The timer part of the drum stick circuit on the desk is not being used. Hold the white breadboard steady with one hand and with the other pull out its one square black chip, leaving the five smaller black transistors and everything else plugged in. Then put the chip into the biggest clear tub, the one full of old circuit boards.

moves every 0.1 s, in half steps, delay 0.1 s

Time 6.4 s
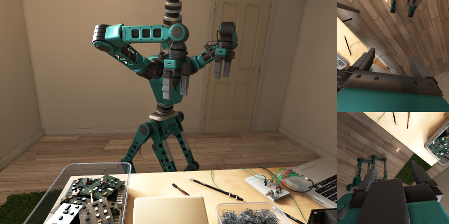C517 R510539425500600500439500421094e441489449 L567527486500600500561500579094e592483555

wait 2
R503502501503504496500
R508502502506510490500
R515504503511518483500e488512500
R522504506517526477500e487516500
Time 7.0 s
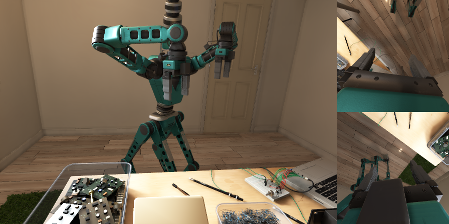C517 R511540426505600503435506424094e440490449 L567527486500600500561500579094e592483555

R529502507521532472500e481526499
R534498504527540467500e480532497
R542494502534546463500e478538498
R550486500542552459500e478544498
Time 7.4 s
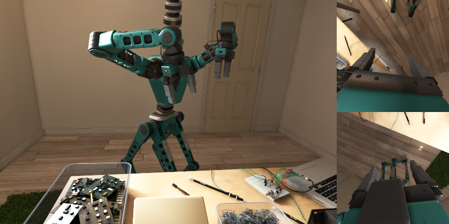C517 R518540427530594517422535448094e436495449 L567527486500600500561500579094e592482555

R556476494550558454500e479554495
R559466486561560453500e481562494
R562456475572562452500e487566493
R561448462582564451500e493570492
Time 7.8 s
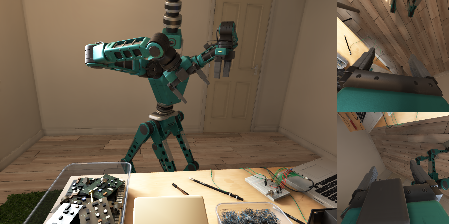C517 R531534425569566529429571506094e431506448 L567527486500600500561500579094e592482555

R555442447596564450500e498572492
R550442432607558451500e507580492
R544448417617552452500e519584489
R541458405628546451500e530578488
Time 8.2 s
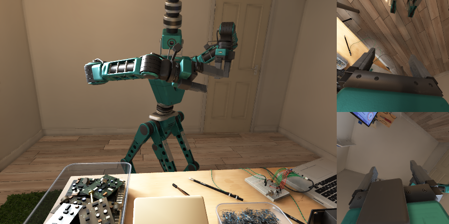C517 R542521412597514520476552582094e431522446 L567527486500600500561500579094e592483555

R540480398636538453500e540580490
R544504396642528455500e554574486
R553530401649520455500e564570488
R569556414651512456500e576564488
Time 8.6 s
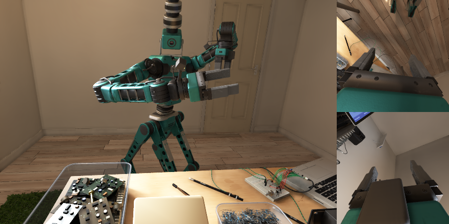C517 R552519390596475485502454589094e440539444 L567527486500600500561500579094e592483555

R587580439652506461500
R608600468652500465500
R625608503648498471500
R631610536644496481500
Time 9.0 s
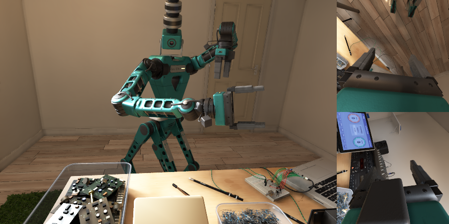C517 R573537379588486456481402493094e459551441 L567527486500600500561500579094e591483555

R620604553636500487500e596508500
R595596553627508495500e586500503
R562588539616518503500e572490502
R534580525606528511500e562482501
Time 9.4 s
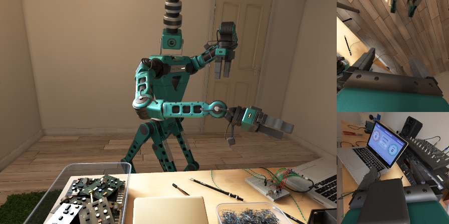C517 R597559389587524458471455415094e480554441 L567527486500600500561500579094e592482555

R513568516592534518500e556474499
R503550514576536522500e555468500
R497532515563538527500e555456500
R493514517550536530500e555448500
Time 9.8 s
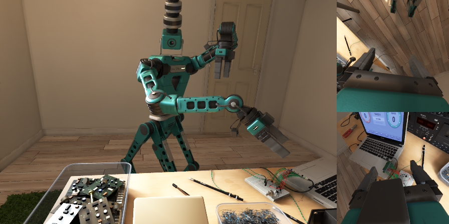C517 R600573393571562465450509414094e493549442 L567527486500600500561500579094e592483555

R486498517540536528500e553448501
R479488516535536527500e542446502
R476480515528536526500e539444504
R474476514523534526500e534448509
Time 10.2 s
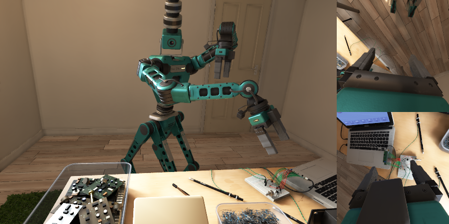C517 R597572397546584471426519436094e504537442 L567527486500600500561500579094e592483555

R474474514518530524500e534456511
R473476513512524523500e526462511
R474482514507516521500e520468507
R477488512504510520500e516474509
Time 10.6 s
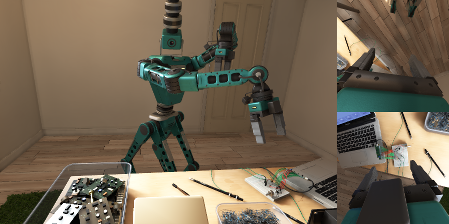C517 R591566400524593474411511455094e511527444 L567527486500600500561500579094e592483555

R481492511502504517500e515480506
R486494508500502513500
R490496503500502509500
hold
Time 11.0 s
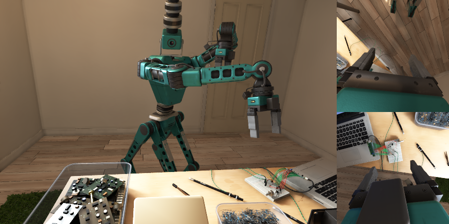C517 R587565402512596475409501459094e513523445 L567527486500600500561500579094e592483555

hold
hold
R500504500 L500504500
R500514500e499510498 L500512500e500512500
R500526500e500526500 L500526500e500528500
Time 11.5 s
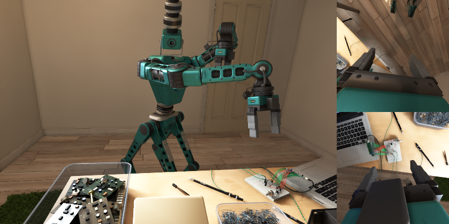C517 R587565402511596475409500459094e514523445 L567527486500600500561500579094e592483555

R500538500e500540500 L500540500e500540500
R500550500e500546500 L500550500e503546501
R500552500e499546498 L500552500e503546501
R500548500e500544500 L502548499e502544499
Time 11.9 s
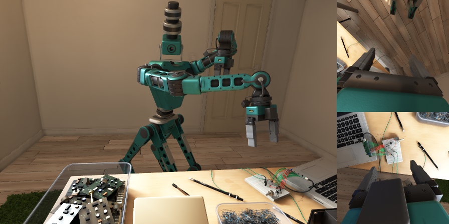C517 R587575402511596475409500459094e514531445 L567537486500600500561500579094e592491555

R500542500e500542500 L500540500e500540500
R500538500e500540500 L500536500e500538500
R500538500e500538500 L500538500e500538500
R500538500e500538500 L500540500e500538500
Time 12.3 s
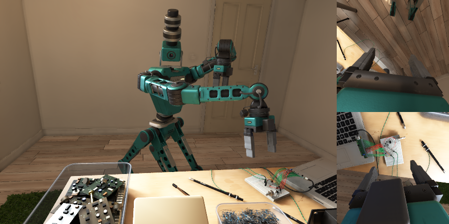C517 R587584402512596475409500459094e514540445 L567546486500600500561500579094e592500555

R500538500e500538500 L500538500e500538500
R500536500e500538500 L500536500e500538500
R500530500e500534500 L500528500e497534499
R500516500e501522502 L500516500e496524500
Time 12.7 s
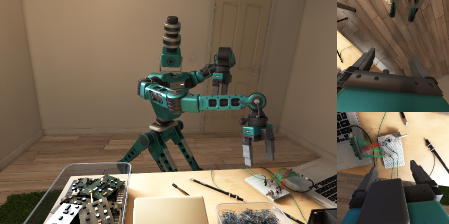C517 R587592402511596475409500459094e514549445 L567555486500600500561500579094e592509555

hold
hold
hold
hold
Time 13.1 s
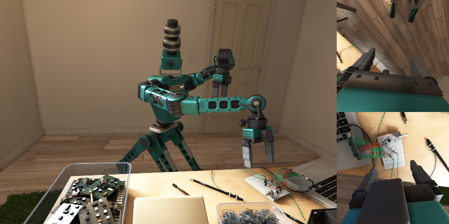C517 R587593402512596475409500459094e514551445 L567555486500600500561500579094e592511555

R500506500
R498522501500498500500
R496542500
R497558499
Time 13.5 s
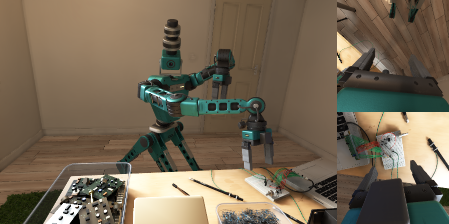C517 R587597402512596475409500458094e513552445 L567556486500600500561500579094e592511555

R497562499
R498552501
R500534500
R502516499
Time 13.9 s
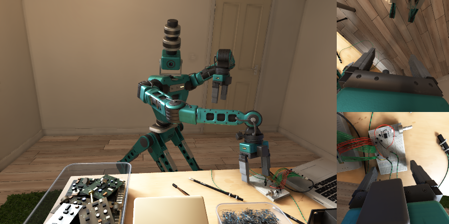C517 R586608402512596475409500458094e512559445 L567556486500600500561500579094e592512555

R500506500
hold
R500504500500500500481
hold
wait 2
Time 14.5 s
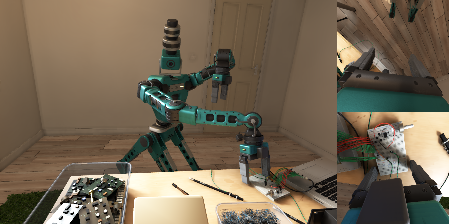C517 R586609402512596475409500458094e512560445 L567556486500600500561500579094e592512555

hold
hold
hold
R500504500502500499493
R500504500502500499504
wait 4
R497504504500496500500
R496504509500492500500
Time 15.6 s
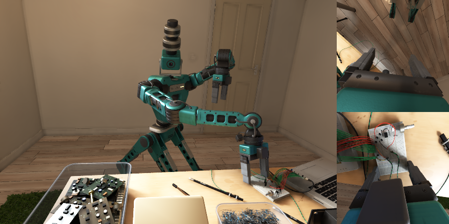C517 R586609402512596475409500458080e512560445 L567556486500600500561500579094e592512555

R492502515503490501500
R492502518503488501500
R492502515500490500500
R494502510500492500500
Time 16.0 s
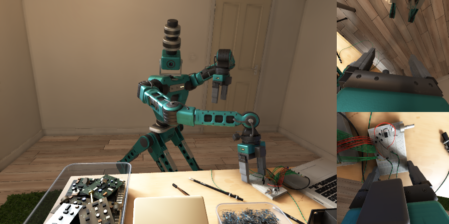C517 R585609405513596476413500451080e509561443 L567556486500600500561500579094e592512555

hold
R499502503
hold
R500502500
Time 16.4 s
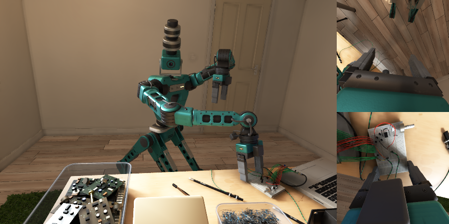C517 R584609406514596477414500448080e507561442 L567556486500600500561500579094e592512555

hold
hold
hold
R500502500500500500515
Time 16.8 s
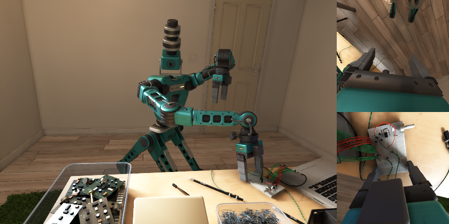C517 R584609407514596477414500448080e507561442 L567556486500600500561500579094e592512555

hold
hold
hold
hold
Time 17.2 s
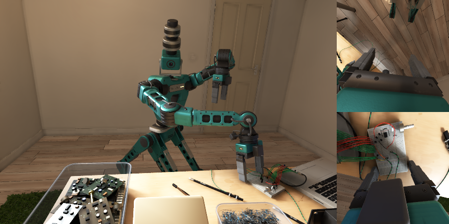C517 R584609406514596477414500448093e507561442 L567556486500600500561500579094e592512555

R502490499
R500472500
R498444501
R498420501499500498490e499458494
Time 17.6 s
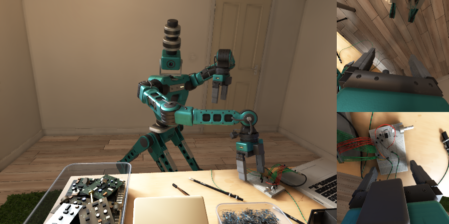C517 R584607407514596477414500448094e507560442 L567556486500600500561500579094e592512555

R477420496503498501500
R443438488506496506478
R415466482508492507500
R400492479511490508477
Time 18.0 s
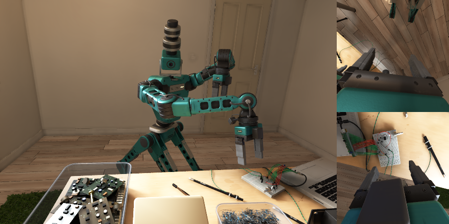C517 R578591406513597479415500447083e503553439 L567556486500600500561500579094e592512555

R393506474512490509500
R391510475512490509482
R391510475512490509500
R391510475512490509484
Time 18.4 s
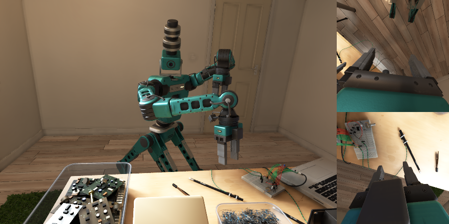C517 R555591400508599487420499440051e485554434 L567556486500600500561500579094e592512555

R394508476512492509500e427496499
R392508477511492508493e432496501
R395508475510492506500e434496504
R400508475507494505500
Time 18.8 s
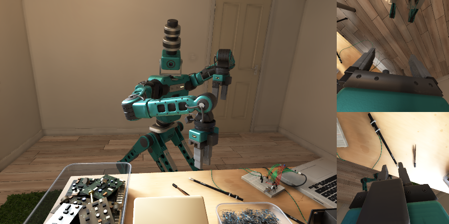C517 R531592395503600496424500435031e468554434 L567556486500600500561500579094e592511555

R416504480505496504500
R438500486
R463502491
R486502496
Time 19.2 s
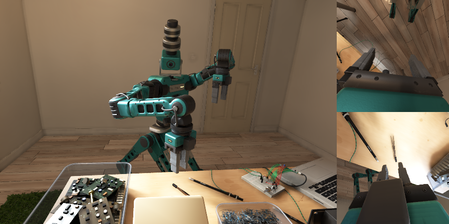C517 R513593391500600500426500432031e456553436 L567556486500600500561500579094e592512555

hold
hold
R500516500500500500494
R497536499500500500490
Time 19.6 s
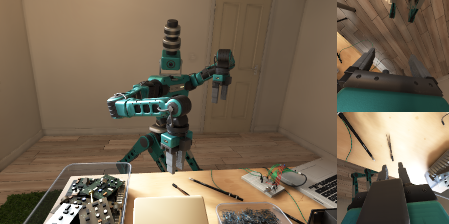C517 R511594390500600500426500432031e455553436 L567556486500600500561500579094e592512555

R497556499
R499564498
R500556500
R500540500
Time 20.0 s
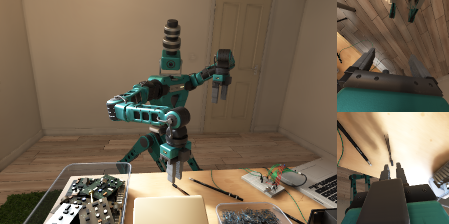C517 R511605390500600500426500432021e454556436 L567556486500600500561500579094e592512555

R500526500
R500520500
R500512500
hold
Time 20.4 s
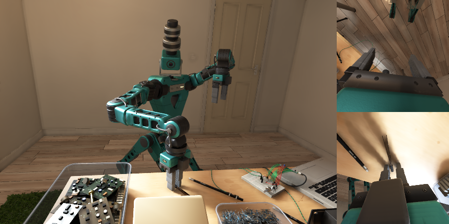C517 R511610390500600500426500432021e454558437 L567555487500600500561500579094e592512555

hold
hold
R500506500
R500502500500500500479
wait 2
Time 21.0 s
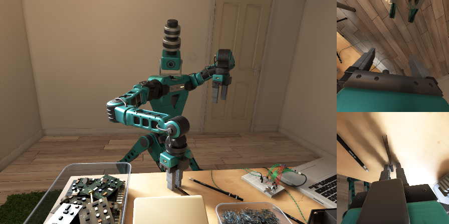C517 R511610390500600500426500432021e454558437 L567556486500600500561500579094e592512555

hold
hold
hold
hold
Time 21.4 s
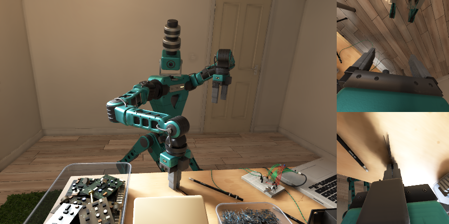C517 R511610390500600500426500432006e454558437 L567556486500600500561500579094e592512555

hold
R500484500501494497500 L503500496500494504496
R503464501501486497500 L502500492500488509489
R506442506500478496500 L505498488502482512500
R510432515499470494500 L506498485501476515484
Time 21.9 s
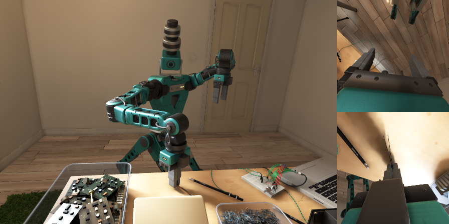C517 R511607390501600500430501429006e453557437 L568556486497600500558502582091e592512555

R520436532498468492500 L508500482501472518500
R530446552498466492500 L508500482502472520492
R540458565499466494500e494488501 L508498482502472520500
R545466574499466494500e497486499 L507498480502470520492
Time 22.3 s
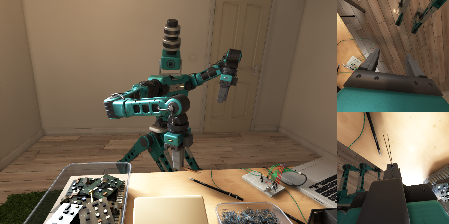C517 R515593397507600500449503414006e451554437 L569555482484599500540507591067e592516553

R547468577501466493500e502490499 L509500479502470520500
R546468580501464493500e508496498 L507500480502472520492
R548468579501464493500e516500496 L507500480502472520500
R548470579501466493500 L506500478502470520492
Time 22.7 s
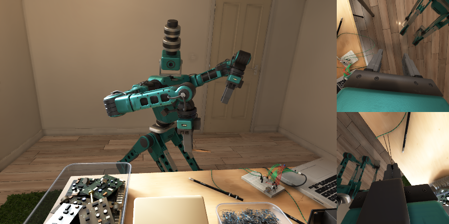C517 R525585414512599501474504404006e452552437 L571555477469595496517510598051e593519551

R548470579500466491500 L506500478502470520500
R546466580500466491500 L506500478501472518492
R546466580499466494500 L506500478502472520500
R547468577499466494500 L505502479502472520493
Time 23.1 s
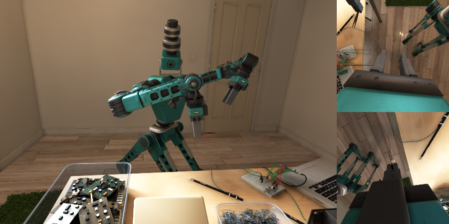C517 R535578431517598504500504400006e458552435 L572555473457590489493509599035e595523551

R546472573500464491500 L504504477502470520500
R544474565500466491500 L504506477502472520494
R542478548501468493500e544492497 L501506477501472518500
R538484536499468494500e537490500 L499510478502474517500
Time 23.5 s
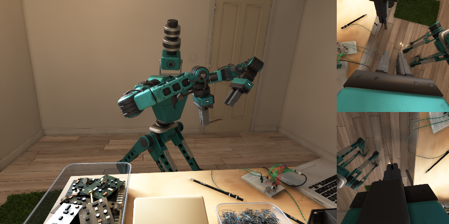C517 R545572447521597508527502404006e468551434 L573556468447583479471505595022e597526551

R529490523499474494500 L493512483500480513500
R520492512500482496500 L491514487500486509500
R512496505 L493508492500492504500
L496504497501498502497
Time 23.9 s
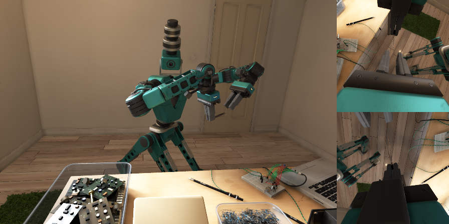C517 R552569453523597512545501411006e475549434 L572558464443577471455500590022e599529552

R500500500 L500500500500500500497
hold
hold
hold
L490514494
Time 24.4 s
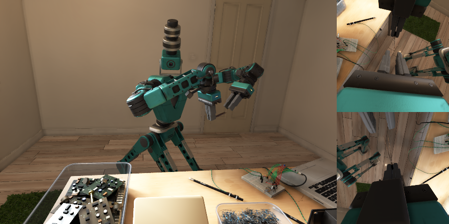C517 R553569453523597512546500411006e476549434 L572559463443577471454500589019e599530552

L478528489
L475534488
L481528490
L490516494
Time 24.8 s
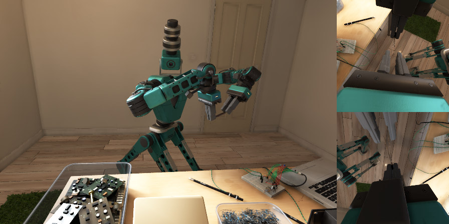C517 R552569453523597512546500411006e476549434 L568563462443577471455500589019e599532551

hold
L500500500
L500500500500500500481
hold
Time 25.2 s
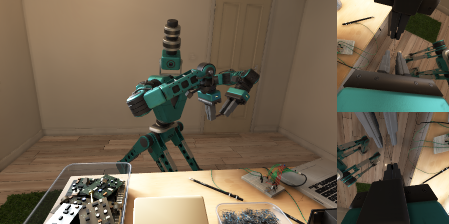C517 R552569453523597512546500411006e476549434 L567565461443577471454500589019e598533550

hold
hold
hold
hold
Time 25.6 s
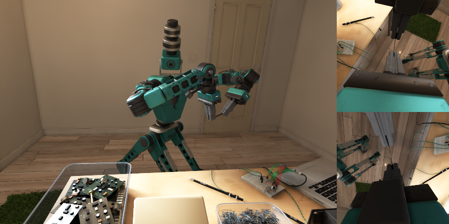C517 R552569454523597512547500412006e476549434 L567565461443577471455500589002e598533550

hold
hold
R501500497500504500510
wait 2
R500500500
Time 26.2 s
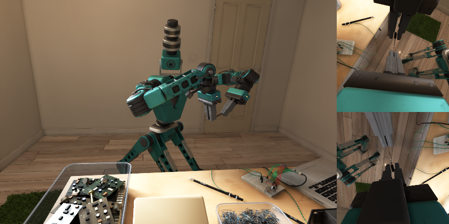C517 R552569453523597512547500412016e476549434 L567566461443577471455500589001e598533550

R501498502503502496500 L500498500499498503500
R504494503504500491500 L500498500495500507500
R506492503508500485500 L500498500493500513500
R509488504513500477500 L500498500492500518500
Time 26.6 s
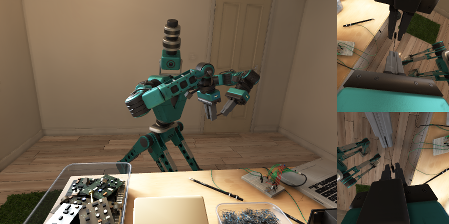C517 R553568454527595514546500411016e474550434 L567565461440574469455500589001e599534551

R512486505515500474500 L497498499489500522500e518524515
R513486507516500471500 L499498498487500523500
R514484508515500469500 L499498498487500523500
R513484507515500469500 L497496499488500525500
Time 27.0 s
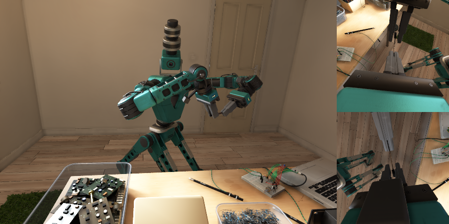C517 R556565455546585524546500411016e467553434 L567565461429560464454500589001e603539553

R513484507516500471500 L500496500488500525500
R512486505514500472500 L500498500487500523500
R512486505514500472500 L500498500489500522500
R513484507516500471500 L499496498489500522500
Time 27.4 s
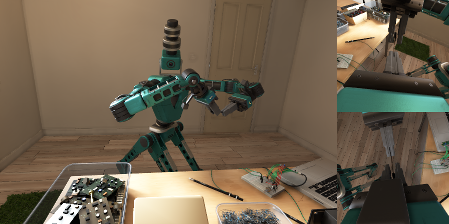C517 R558562456564570533546500411016e458556435 L567564461420543459454500589001e606548556

R513484507516500471500 L499496498487500523500
R513486507516500471500 L500498500488500525500
R510486506516500471500 L500496500488500525500
R509486504514500472500 L500496500487500523500
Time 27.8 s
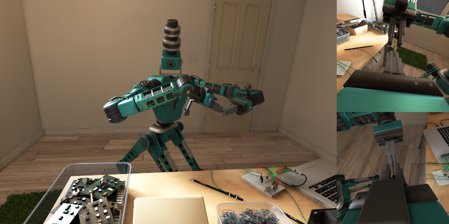C517 R561558458577549540546501411016e451558437 L566563460414524456454500589001e606556558

R509488504512500475500 L500498500490500519500
R506492503510500481500 L500498500492500515500
R504494503507500487500 L498498501496500509500
hold
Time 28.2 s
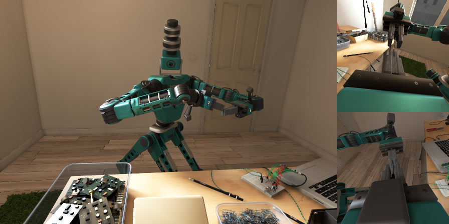C517 R563556459584532544546500411016e447560439 L566563460411510455454500589001e606564558

hold
hold
R500500500500500500484
hold
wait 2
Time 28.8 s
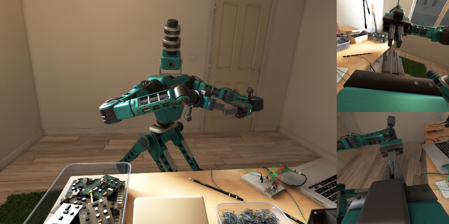C517 R563556459584531544546500411009e446561439 L566563461411509454454500589001e606564558

hold
hold
L500500500
hold
hold
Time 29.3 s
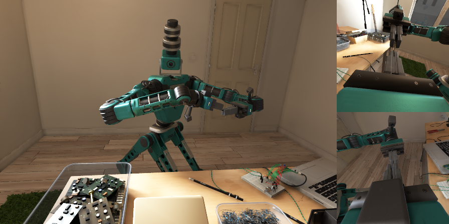C517 R563556459584531545547501412006e447561439 L566563460411509455455500589001e605564558

R501500497 L500500500501500502515
hold
L500500500500498500500
L501500502500498500500
hold
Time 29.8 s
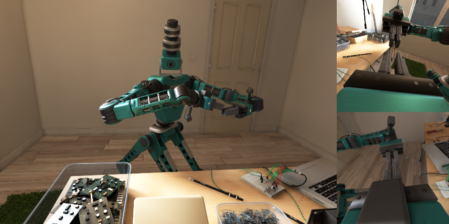C517 R563556459584531544546500411006e446561439 L566563461411509455454500589016e605564558

hold
R492494493 L505500502
R480486484501504502500 L515500506
R483484468501510506500 L526502506500496500500
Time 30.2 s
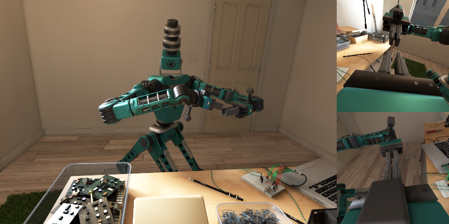C517 R562555458585531544546500411006e446560440 L567563461411509454454500589016e606564559

R503492455501520511500 L536506503502490499500
R523500446501530515500 L538512495502482499497
R532506446502532517500 L531518485502478499500
R534508445502532517500e538492486 L522522477502476499500
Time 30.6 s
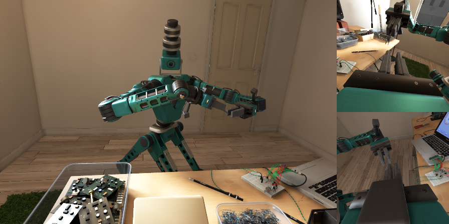C517 R563554448588538529530505405006e445558439 L575565461416510446446499584016e608565562

R534510445502534517500 L516522471504474498500
R535508447502534517500 L512522468504474498500
R535508447502534517500 L511524469502476499500
R534510445501534518500 L511526469502476499497
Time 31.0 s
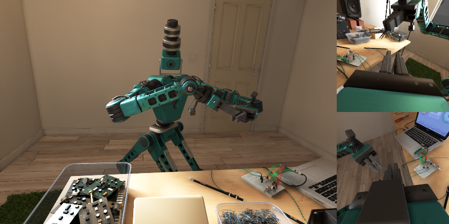C517 R571556436587549508504509401006e454557436 L578570454428512431431498572013e609567565

R532510446501534518500 L509522470502474499500
R530508447502534517500 L509522470504474498500e503496501
R530508447502532517500 L509524470504476498500e501494497
R530508447502532517500 L511522469502476499500
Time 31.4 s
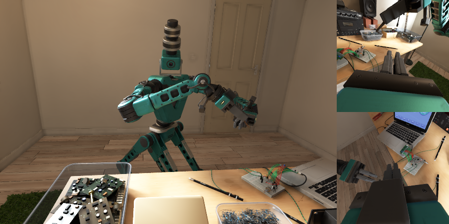C517 R578558424578561488478509403006e467556434 L580575448443514419418498558010e609568566

R531510449502534517500 L511522469502474499500
R530508450502534517500 L509522470504474498503
R529508448501532518500 L510522472504476498500
R529508448501532518500 L510524472504476498497
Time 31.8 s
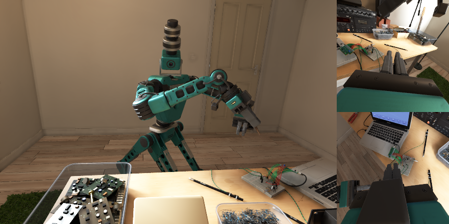C517 R585560412564571471453507412006e481553434 L582580441459516410409498541013e608567564

R530508450502532517500 L510524472504474498500
R528514451501532515500 L509524470502474499495
R526522452501532515500 L512524471502476499500
R523540455502532517500 L512524471504476498495
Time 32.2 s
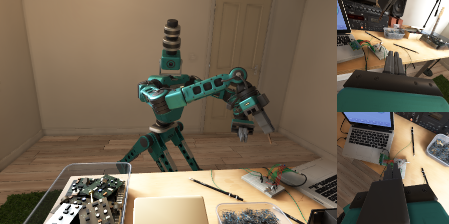C517 R591562401546579459433501426006e497548438 L584585434477518404403498523003e607563560

R521562459502532517500 L512524468504474498500
R514584467500526513500e558508527 L512528464504474498500
R508598477500520512500 L515530460504474498500
R503590485499514507500 L515530453502476499500
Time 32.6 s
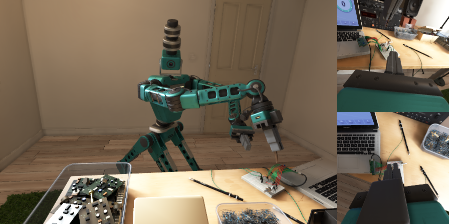C517 R595577393526584452418492443006e512547444 L587591427496521402400499504000e602557551

R501570490500510504500 L516532446502478499500
R499542494501506502500 L513534445504482498500
R500518500501502502500 L511528449502486499500
L508522457500490500500
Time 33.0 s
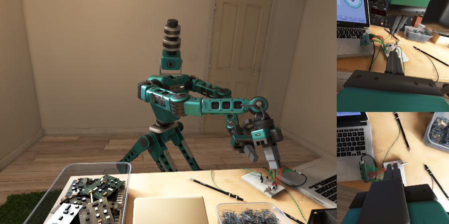C517 R595590391520584450415490449006e517552447 L591598415511522403401500489000e589560539

L506518469502492499500
L504514482
hold
L500504500501500502500
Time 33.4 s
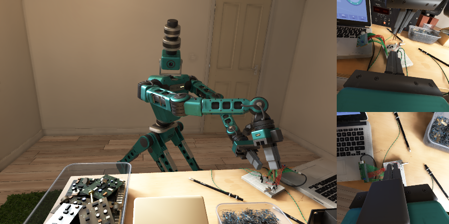C517 R595590391520584450415489449006e517552448 L592601409515522404401501484000e576567532

hold
hold
R501510502500496500508 L498510501
R503522501500494500500 L497520499
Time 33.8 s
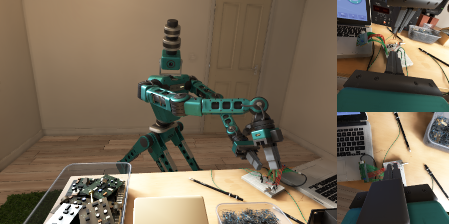C517 R595590391520584450415490448006e517552448 L592601409515523404401500484000e576567532

R503528501 L497522499
R501526502 L498520501
R500516500 L499518503
R499506498 L499522503
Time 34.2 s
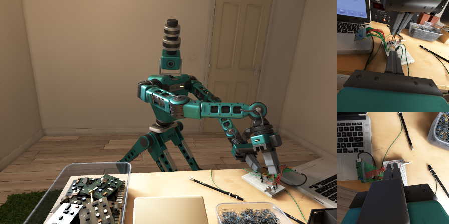C517 R596596391521584451416490446007e517555447 L591604409516522404401500484000e572571532

hold
L499524503
hold
hold
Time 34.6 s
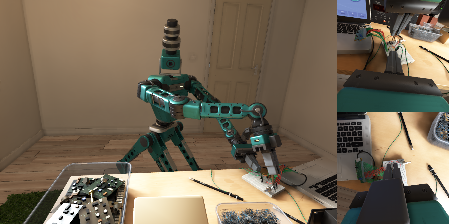C517 R595596391521584451416490446007e516555447 L591604410516520403401501484000e572573532

hold
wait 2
R503506496
hold
hold
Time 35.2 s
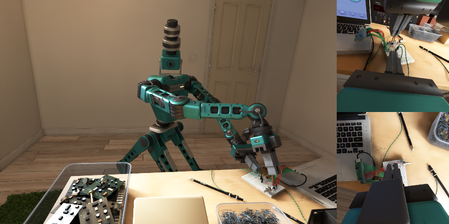C517 R596596391521584451416490446007e517555447 L591604410516520403401500484000e572574533

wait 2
R500506500500502500500
R500508500
R501510497
R503510496
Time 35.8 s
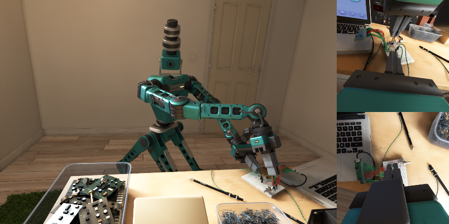C517 R595597391521584450416489447007e517556447 L591604410516520403401500484000e572574533

R501512497
R501512497
hold
hold
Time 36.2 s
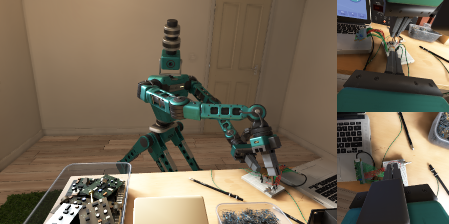C517 R596597391521584450416489447007e517556447 L591604410516520403401500484000e572574533

R501508497
R500504496
hold
R497504495
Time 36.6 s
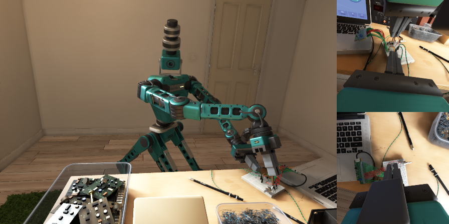C517 R596597391521584450416489447007e517556447 L591604410516520403401500484000e572574533

hold
hold
hold
R501506497
R501508497
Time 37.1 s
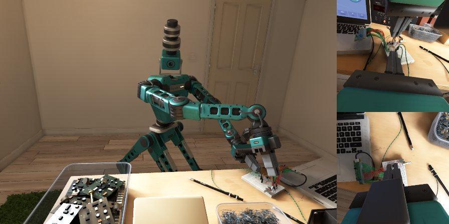C517 R595597391521584450416490447007e516556447 L591604410516520403401500484000e572574533

hold
hold
hold
hold
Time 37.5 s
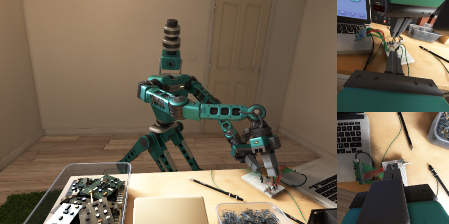C517 R595597391521584450416490447007e516556447 L591604410516520403401500484000e572574533

R501508497501500502509
hold
R501512497
R502516495
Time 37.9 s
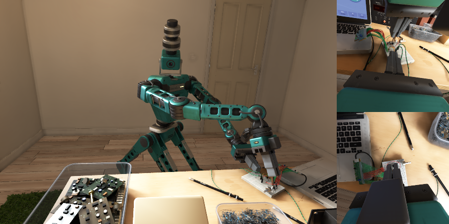C517 R595597391521584450416490447007e516556447 L591604410516520403401500484000e572574533

R502518492
R502518492
R501520493
R501520493
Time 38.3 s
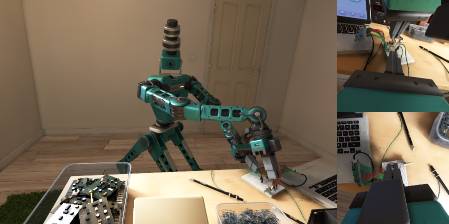C517 R595599390521584450416490447007e517557448 L591604410516520403401500484000e572574533

R501520493
R503518494
R502514495
hold
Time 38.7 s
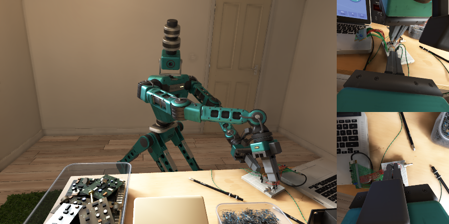C517 R596601389521584450416489447008e518558449 L591604410516520403401500484000e572574533

hold
R501508497502502499490
hold
R501506497
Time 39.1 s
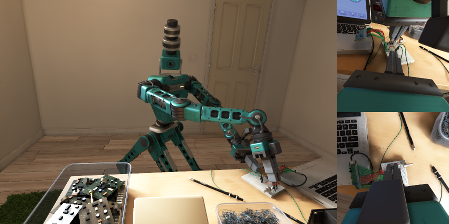C517 R596601389521584450415490448007e518558449 L591604410516520403401500484000e572574533

hold
R502502499
R502496499
R502486499
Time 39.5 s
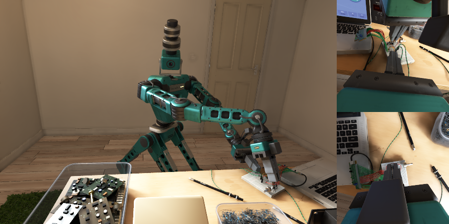C517 R596601389521584451415490448006e518558449 L591605410516520403401500484000e572574533

R502476499
R501472497
R501472497
R502482499
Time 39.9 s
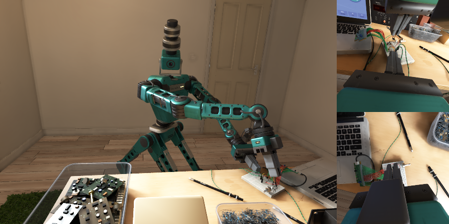C517 R595595389521584451415490448006e518555448 L591604410516520403401500484000e572574533

hold
hold
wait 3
R502506499
hold
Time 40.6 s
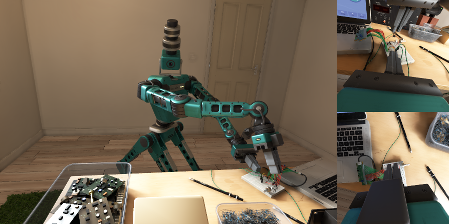C517 R596593389521584451415490448006e518554448 L591604410516520403401500484000e572574533

hold
hold
R501484497 L500508500505500502500
R500462500 L499494498
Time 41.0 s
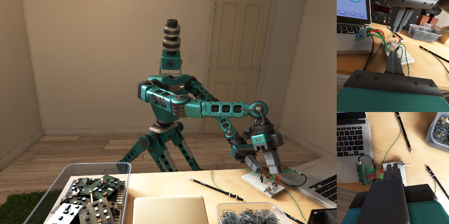C517 R596593389521584451415490448006e518554448 L591604410516520403401500484000e572574533

R499438503 L501476506
R493422504 L500458516
R473422501500502500500 L499462535
R450432496500506500500e450472470 L493468554
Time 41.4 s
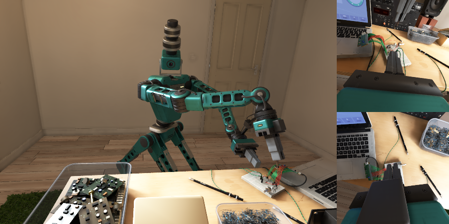C517 R595579390521584451415490448006e518548448 L590598412516522404401500484000e580564534

R425456491500510500500 L490470565500504500500
R407484489502514499500 L486468567500508500510
R397502483504514498500 L485468560498516501506
R396504484502514499500 L484468554498522501507
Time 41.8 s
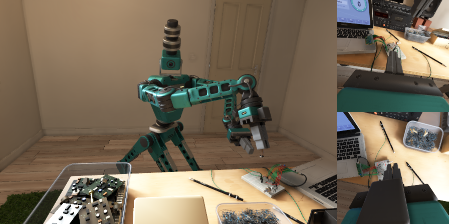C517 R577571388518584449411491455006e504546440 L588592426512522403401500488000e595551544

R397504486502514499500 L485470544496526502500
R398504485502514499500 L485470535496528502504
R397506483502514499500 L488474532496528502500
R397504486502514499500 L487476530496528502504
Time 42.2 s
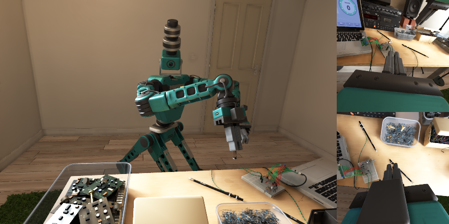C517 R554571384513585448407493464006e483550434 L585585436493520402400499507005e605549555

R397504486502514499500e414500501 L488478527496526502500
R398504485502514499500 L490480524496526502500
R398504485504514498500 L490480524496526502500
R398504485504514498500 L493480524498526501503
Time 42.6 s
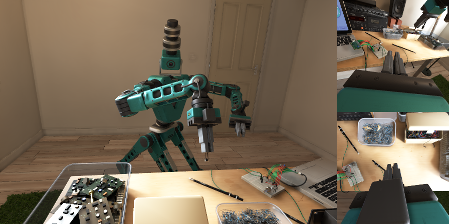C517 R531572381509585448404494474006e464550434 L583580441473518405404498527008e610557564

R398502485501514497500 L490480524498526501500
R398502485502514499500 L490480524496526502500
R398502485502514499500 L490482524496526502500
R397502486502514499500 L493480524496526502503
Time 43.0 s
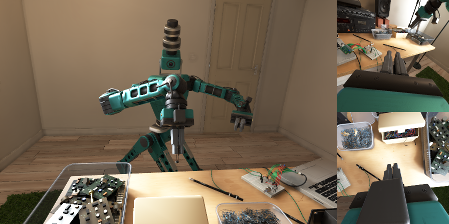C517 R509572378505586448401496484006e447550438 L581576447455516412411498545011e611564568

R397504486502514499500 L489480526496526502500
R398502485501514497500 L489480526496526502500
R398502485499514498500 L491480525496526502500
R397502486500514500500 L490480524498526501503
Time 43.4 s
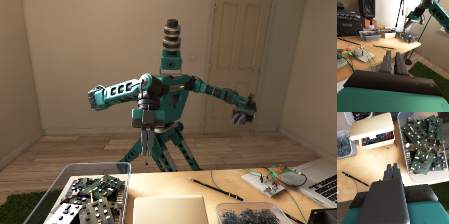C517 R486573375501586449400498495006e432549446 L579571453438513422422498562014e611567569

R399504487502514499500 L491480525498526501500
R399504487502514499500 L491480525496526502500
R399508487502516499500e464500531 L491482525496526502500
R402518487501516497500 L491480525498526501503
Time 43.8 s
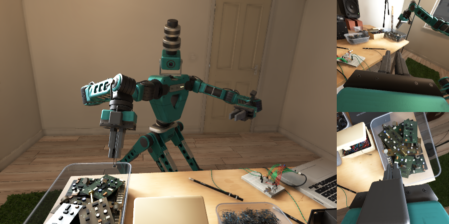C517 R463574372496586450400498506006e422547454 L577567458424511436435499576017e610567567

R424538489501514497500 L493480524498524501500
R454562495502510499500 L494482522498522501500
R480562497500508500500 L496488518498518501500
R495546498 L496490514498514501500
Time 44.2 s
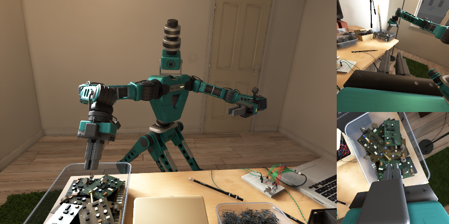C517 R449584370492587451401500515006e417546459 L575563464414509450450499586020e608565563

R500526500500502500500 L498494508498508501500
hold
hold
hold
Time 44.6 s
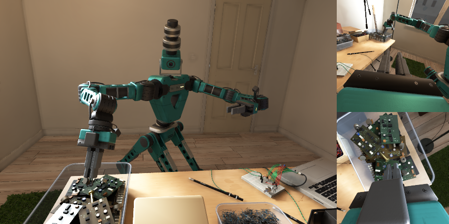C517 R449589370491587451401500517006e416546460 L575562465411509454454500589020e608564562

hold
hold
R501496502
hold
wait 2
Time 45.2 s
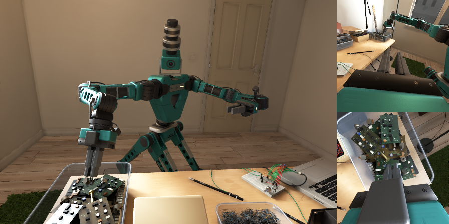C517 R449588370491587451401500517006e416546460 L575562465411509454454500589020e608564562

R498508501500500500509
R498514501
R500518500
R500518500
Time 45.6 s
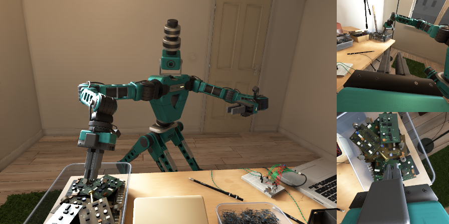C517 R449590370491587451401500517007e416546460 L575562465411509454454500589020e608564562

R500510500500500500509
R500508500502500499509
R500506496502500499509
R499502489500500500509
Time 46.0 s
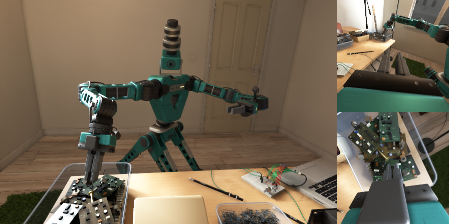C517 R449591370492587451401500517008e416546460 L575562465412509454454500589020e608564562

R498502488500500500509
R499500489500500500509
R499500489500500500509
R500500488500500500509
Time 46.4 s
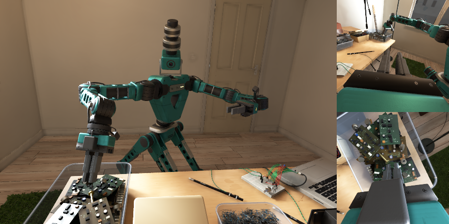C517 R448591368492587451401500517009e417546459 L575562465412509454454500589020e608564562

R501500493500500500509
R501500497500500500509
hold
R500500500500500500509
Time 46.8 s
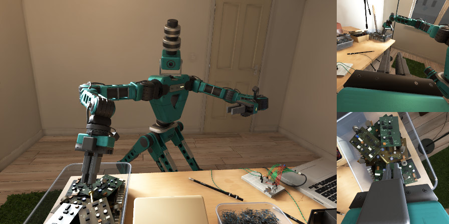C517 R448591367492587451401500517010e418546458 L575562465412509454454500589020e608564562

hold
R500492500
R500484500
R500480500
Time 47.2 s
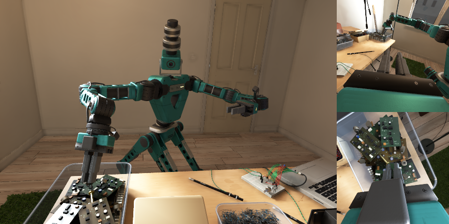C517 R448590367492587451401500517010e418546458 L575562465412509454454500589020e608564562

R500480500
hold
R500496500
hold
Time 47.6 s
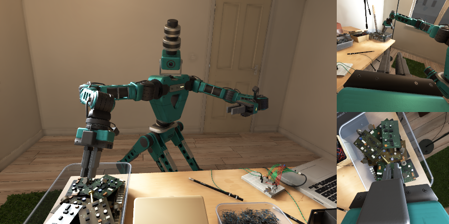C517 R448586367492587451401500517010e418546458 L575562465412509454454500589020e608564562

hold
R500480504500500500490
R504458511500498500500
R519440526499492498500
R537436539495484496500
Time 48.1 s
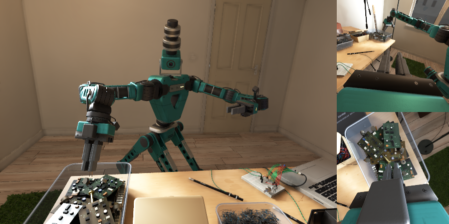C517 R449580368493587451401501516009e417546458 L575562465411509454454500589020e608564562

R554452546493474490500
R566474546493468488500e478510526
R571488548493466488500
R571490548492466489500
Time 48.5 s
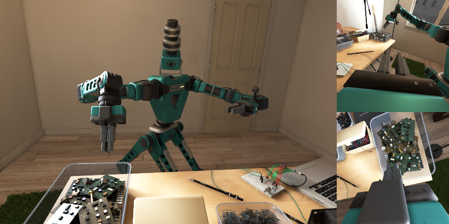C517 R462571378509584446400508495007e414546463 L575562465411509454454500589020e608564562

R570490549492466489500
R571490548492466486500
R571488550492464486500
R571488550492464489500
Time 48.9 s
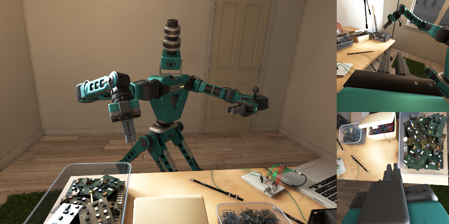C517 R478569389531578446406516469007e410547467 L575562465411509454454500589020e608564562

R571488550492466489500
R571488550493466488500e496514502
R569488551492466486500
R569488551491466487500
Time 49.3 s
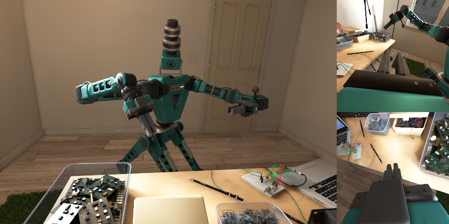C517 R493566401551571452419521444007e409549469 L575562465411509454454500589020e608564562

R569488551492466489500
R570488553492466489500
R568488554492466489500
R566486555492466489500
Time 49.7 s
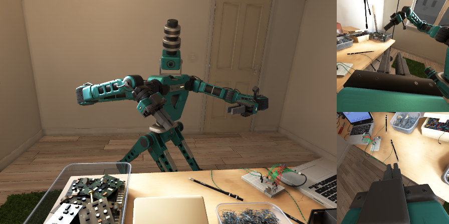C517 R508564412568563463438523425007e410550468 L575562465412509454454500589020e608564562

R568486554491464487500e515510481
R568488554491464487500
R565488553493466488500
R565488556493466488500
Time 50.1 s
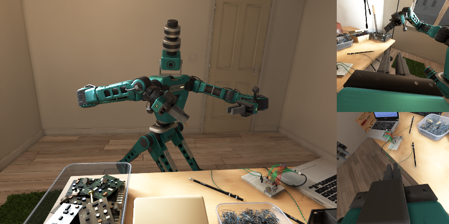C517 R523561424582554480463522410007e413552464 L575562465412509454454500589020e608564562

R565488556492466489500
R565488556492466489500
R565488556491466487500
R564488554491466487500
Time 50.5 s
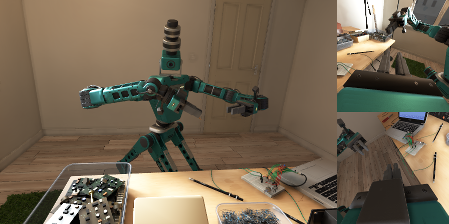C517 R538558437589546499490518402007e419551457 L575562465412509454454500589020e608564562

R564488554492466489500
R564488554492466489500
R562490555492466489500
R561494553492466489500
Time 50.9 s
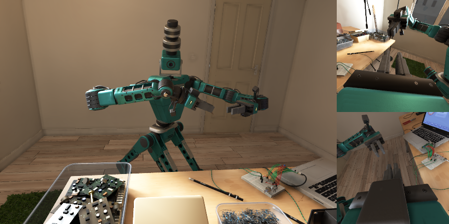C517 R552555449590538520517511402007e429549448 L575562465412509454454500589020e608564562

R558500548493468488500e561492469
R554506541493470488500e559494470
R541508530493476490500e549500478
R528510519494482494500e535502485
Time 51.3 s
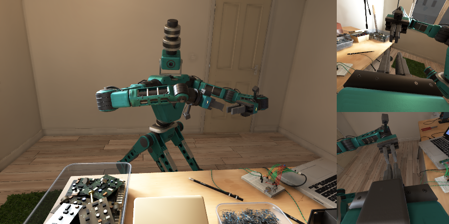C517 R564556459586532539541503409007e443548440 L575562465412509454454500589020e608564562

R514506508498490496500
R504502503
hold
hold
hold
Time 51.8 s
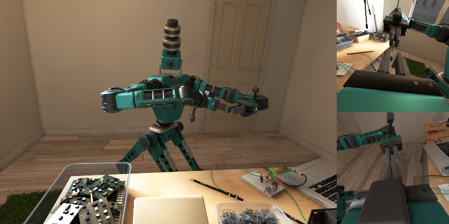C517 R567557461584531544546501411007e448548438 L575562465412509454454500589020e608564562

L484502491497500504500
L468502483496500509500
R500500500 L463502482496500509500
L469500485495500507500
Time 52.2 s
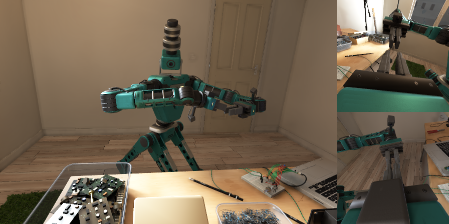C517 R567557461584531544546501411007e448548438 L570562463411504454454500589020e606566560

L482500492
hold
hold
L500500500501500502480
hold
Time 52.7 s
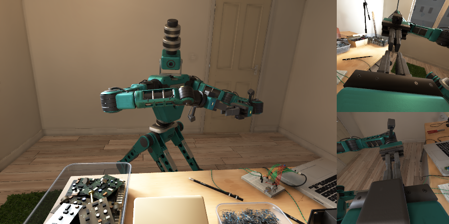C517 R567557461584531544546501411007e448548438 L567562461411501454454500589020e605568559

L500502500500500500500
hold
hold
R501498497499502498500 L500500500
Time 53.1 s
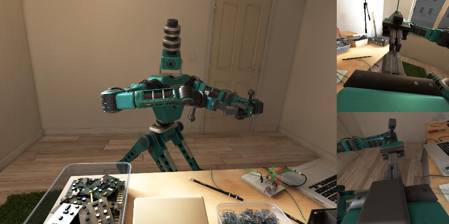C517 R567557461584531545547501412007e448548438 L567562461411501454454500589001e605568559

hold
hold
hold
R501500497500502500510
hold
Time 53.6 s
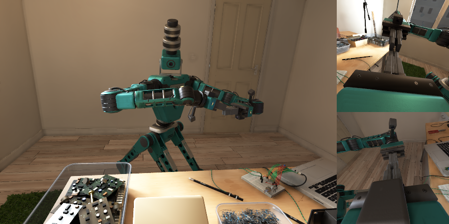C517 R567557461584531545547500412007e448548438 L567562461411501455455500589001e605568558

hold
R500500500
R498500501499500503500 L500500500501500497500
R496502497496500509500 L500502500505500493500
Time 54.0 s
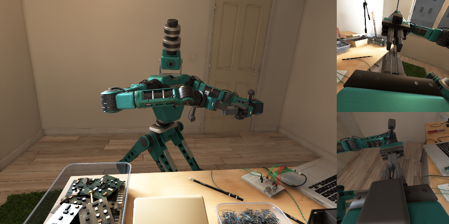C517 R567557461584531544546500411017e448548438 L567562461411501454454500589001e605568559

R492506498491500516500 L500500500508500486500
R488508495487500523500 L500500500509500479500
R485508492487500526500 L500502500512500475500
R484510491486500528500 L500504500513500474500
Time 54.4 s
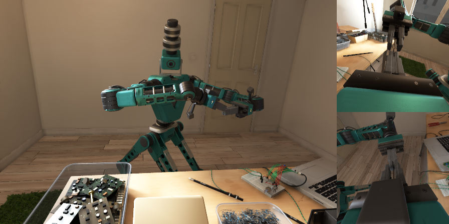C517 R565558460580543542546500411017e449546438 L567563461412512455454500589001e606563559

R484512491485500531500 L500504500513500474500
R484512491485500531500 L500502500513500474500
R482514492484500529500 L500502500513500474500e499450494
R481514490483500527500 L500502500512500475500
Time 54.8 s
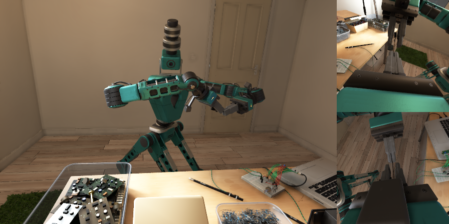C517 R562560458568564536546501411017e453543437 L567563461416534457454500589001e606554557

R484514491484500529500e526474497 L500502500512500475500
R484516491486500528500e527472499 L500502500513500474500
R481516490484500529500 L500502500513500474500
R479516491485500531500 L500502500513500474500
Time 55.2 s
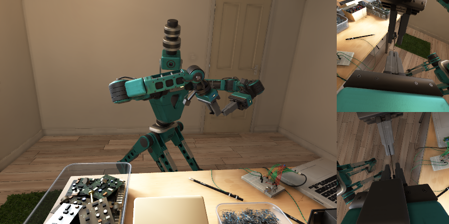C517 R558563456552581527546500411017e458538436 L567564461425553461454500589001e605544555

R482518492485500531500 L501502502513500474500
R484518491486500528500 L500502500512500475500
R485516492487500523500 L500502500511500478500
R488512495490500519500 L502502499509500484500
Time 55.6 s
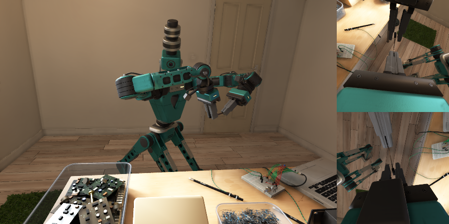C517 R554567454532593517546500411017e465533436 L567564461437570467454500589001e601536552

R494508497493500513500 L503502501506500490500
hold
hold
R500500500500500500484
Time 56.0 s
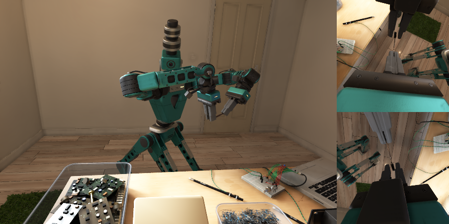C517 R552569453523597512546500411017e468532436 L568565461443577471454500589001e598532550

hold
hold
hold
hold
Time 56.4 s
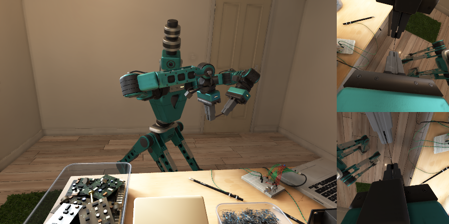C517 R552569453523597512547500411006e468532436 L568565461443577471454500589001e598532550

hold
L498500501500500500519
hold
hold
hold
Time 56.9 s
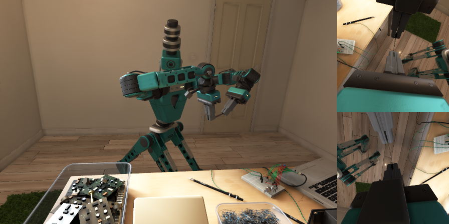C517 R552569453523597512547500412006e468532436 L568565461443577471455500589002e598532550

hold
hold
L505492502
L515478508
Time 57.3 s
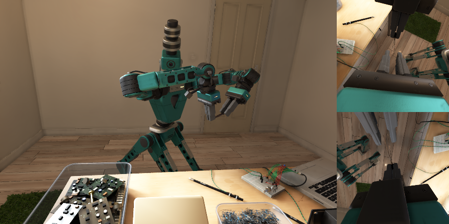C517 R552569453523597512546500411006e468532436 L568565461443577471454500589020e598532550

R495504491500502500500 L529464523
R486510478501510502500 L539454542
R475518463500520504500 L541458562e533474557
R467526447499526507500 L537466576
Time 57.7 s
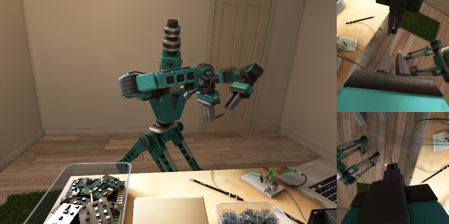C517 R550570451523597512543501410006e466533436 L573558466443577471454500589020e601529555

R459530438500530509500 L530476572
R456530433500534509500 L521484555
R455532431500534509500 L511490533
R455532431500534509500e471510505 L505496513
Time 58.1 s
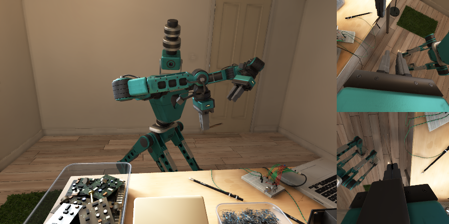C517 R542576438519598507521503402006e459536436 L580552481443577471454500589020e608526569

R455532431500534509500
R456530433500534509500
R456532433500534509500
R456532433499534507500
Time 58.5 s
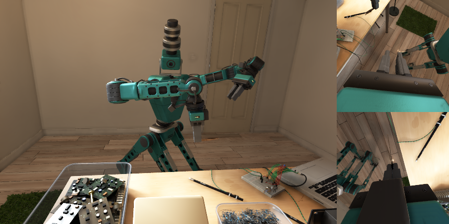C517 R532583423514599504495504400006e454539437 L581551483443577471454500589020e609526571

R455532434499534507500 L500500500
R455530434500534509500
R456530433500534509500
R456530433500534509500e504498500
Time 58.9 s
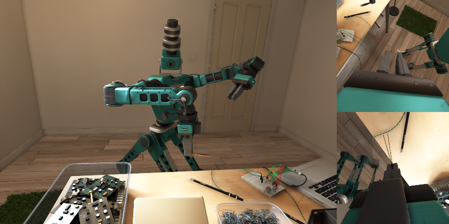C517 R522590408508600501469504405006e451542437 L581551483443577471454500589020e609526570

R455536434500534509500
R457540434499532507500
R465550448499526507500
R479560470500516504500
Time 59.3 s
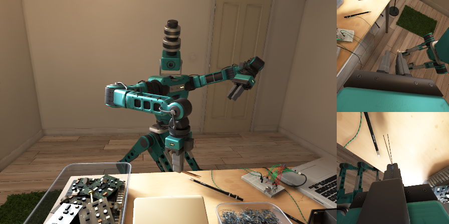C517 R513598393502600501445502416006e453543437 L581551483443577471454500589020e609527570

R491554487499508503500
R498538496
R502520499
hold
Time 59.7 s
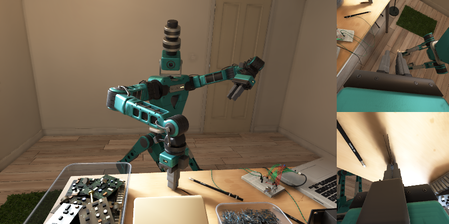C517 R510609389500600501439500421006e454546436 L581551483443577471454500589020e609527570

R500506500
hold
hold
R500502500
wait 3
R500500500
hold
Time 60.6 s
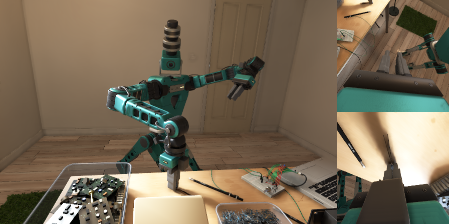C517 R510610389500600500439500421006e454546436 L581551483443577471454500589020e609527570

hold
hold
R500500500500500500514
hold
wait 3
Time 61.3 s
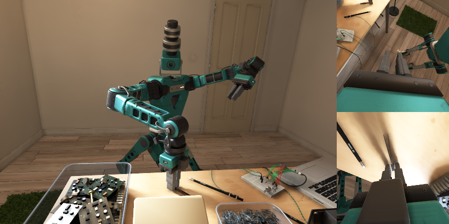C517 R509610389500600500439500421019e454546436 L581551483443577471454500589020e609527570

hold
R500496500
R500482500
R502462504
R500434513
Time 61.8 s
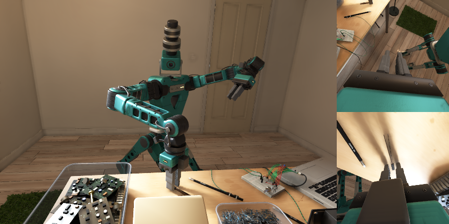C517 R510608389500600500439500421020e454546436 L581551483443577471454500589020e609527570

R499414523
R498410533
R498416538
R497434531
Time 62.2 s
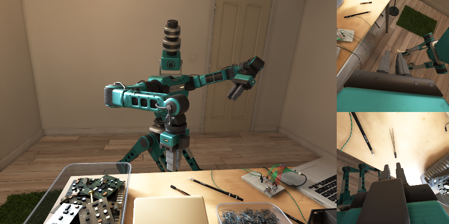C517 R509591393500600500439500421020e451542438 L581551483443577471454500589020e609527570

R496456523
R500478512
hold
hold
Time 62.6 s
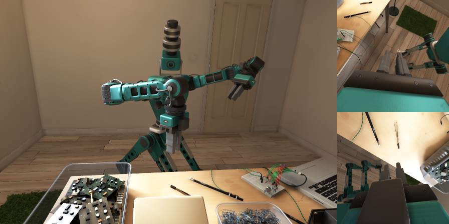C517 R509580399500600500439500421020e449541438 L581551483443577471454500589020e609527570

hold
hold
hold
hold
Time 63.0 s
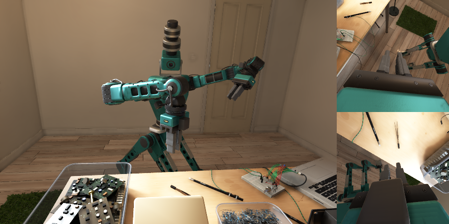C517 R509580399500600500439500421020e449541438 L581551483443577471454500589020e609527570

hold
hold
hold
hold
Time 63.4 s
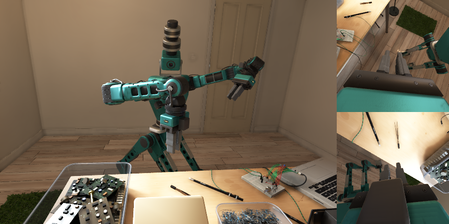C517 R509580399500600500439500421020e449541438 L581551483443577471454500589020e609527570

done
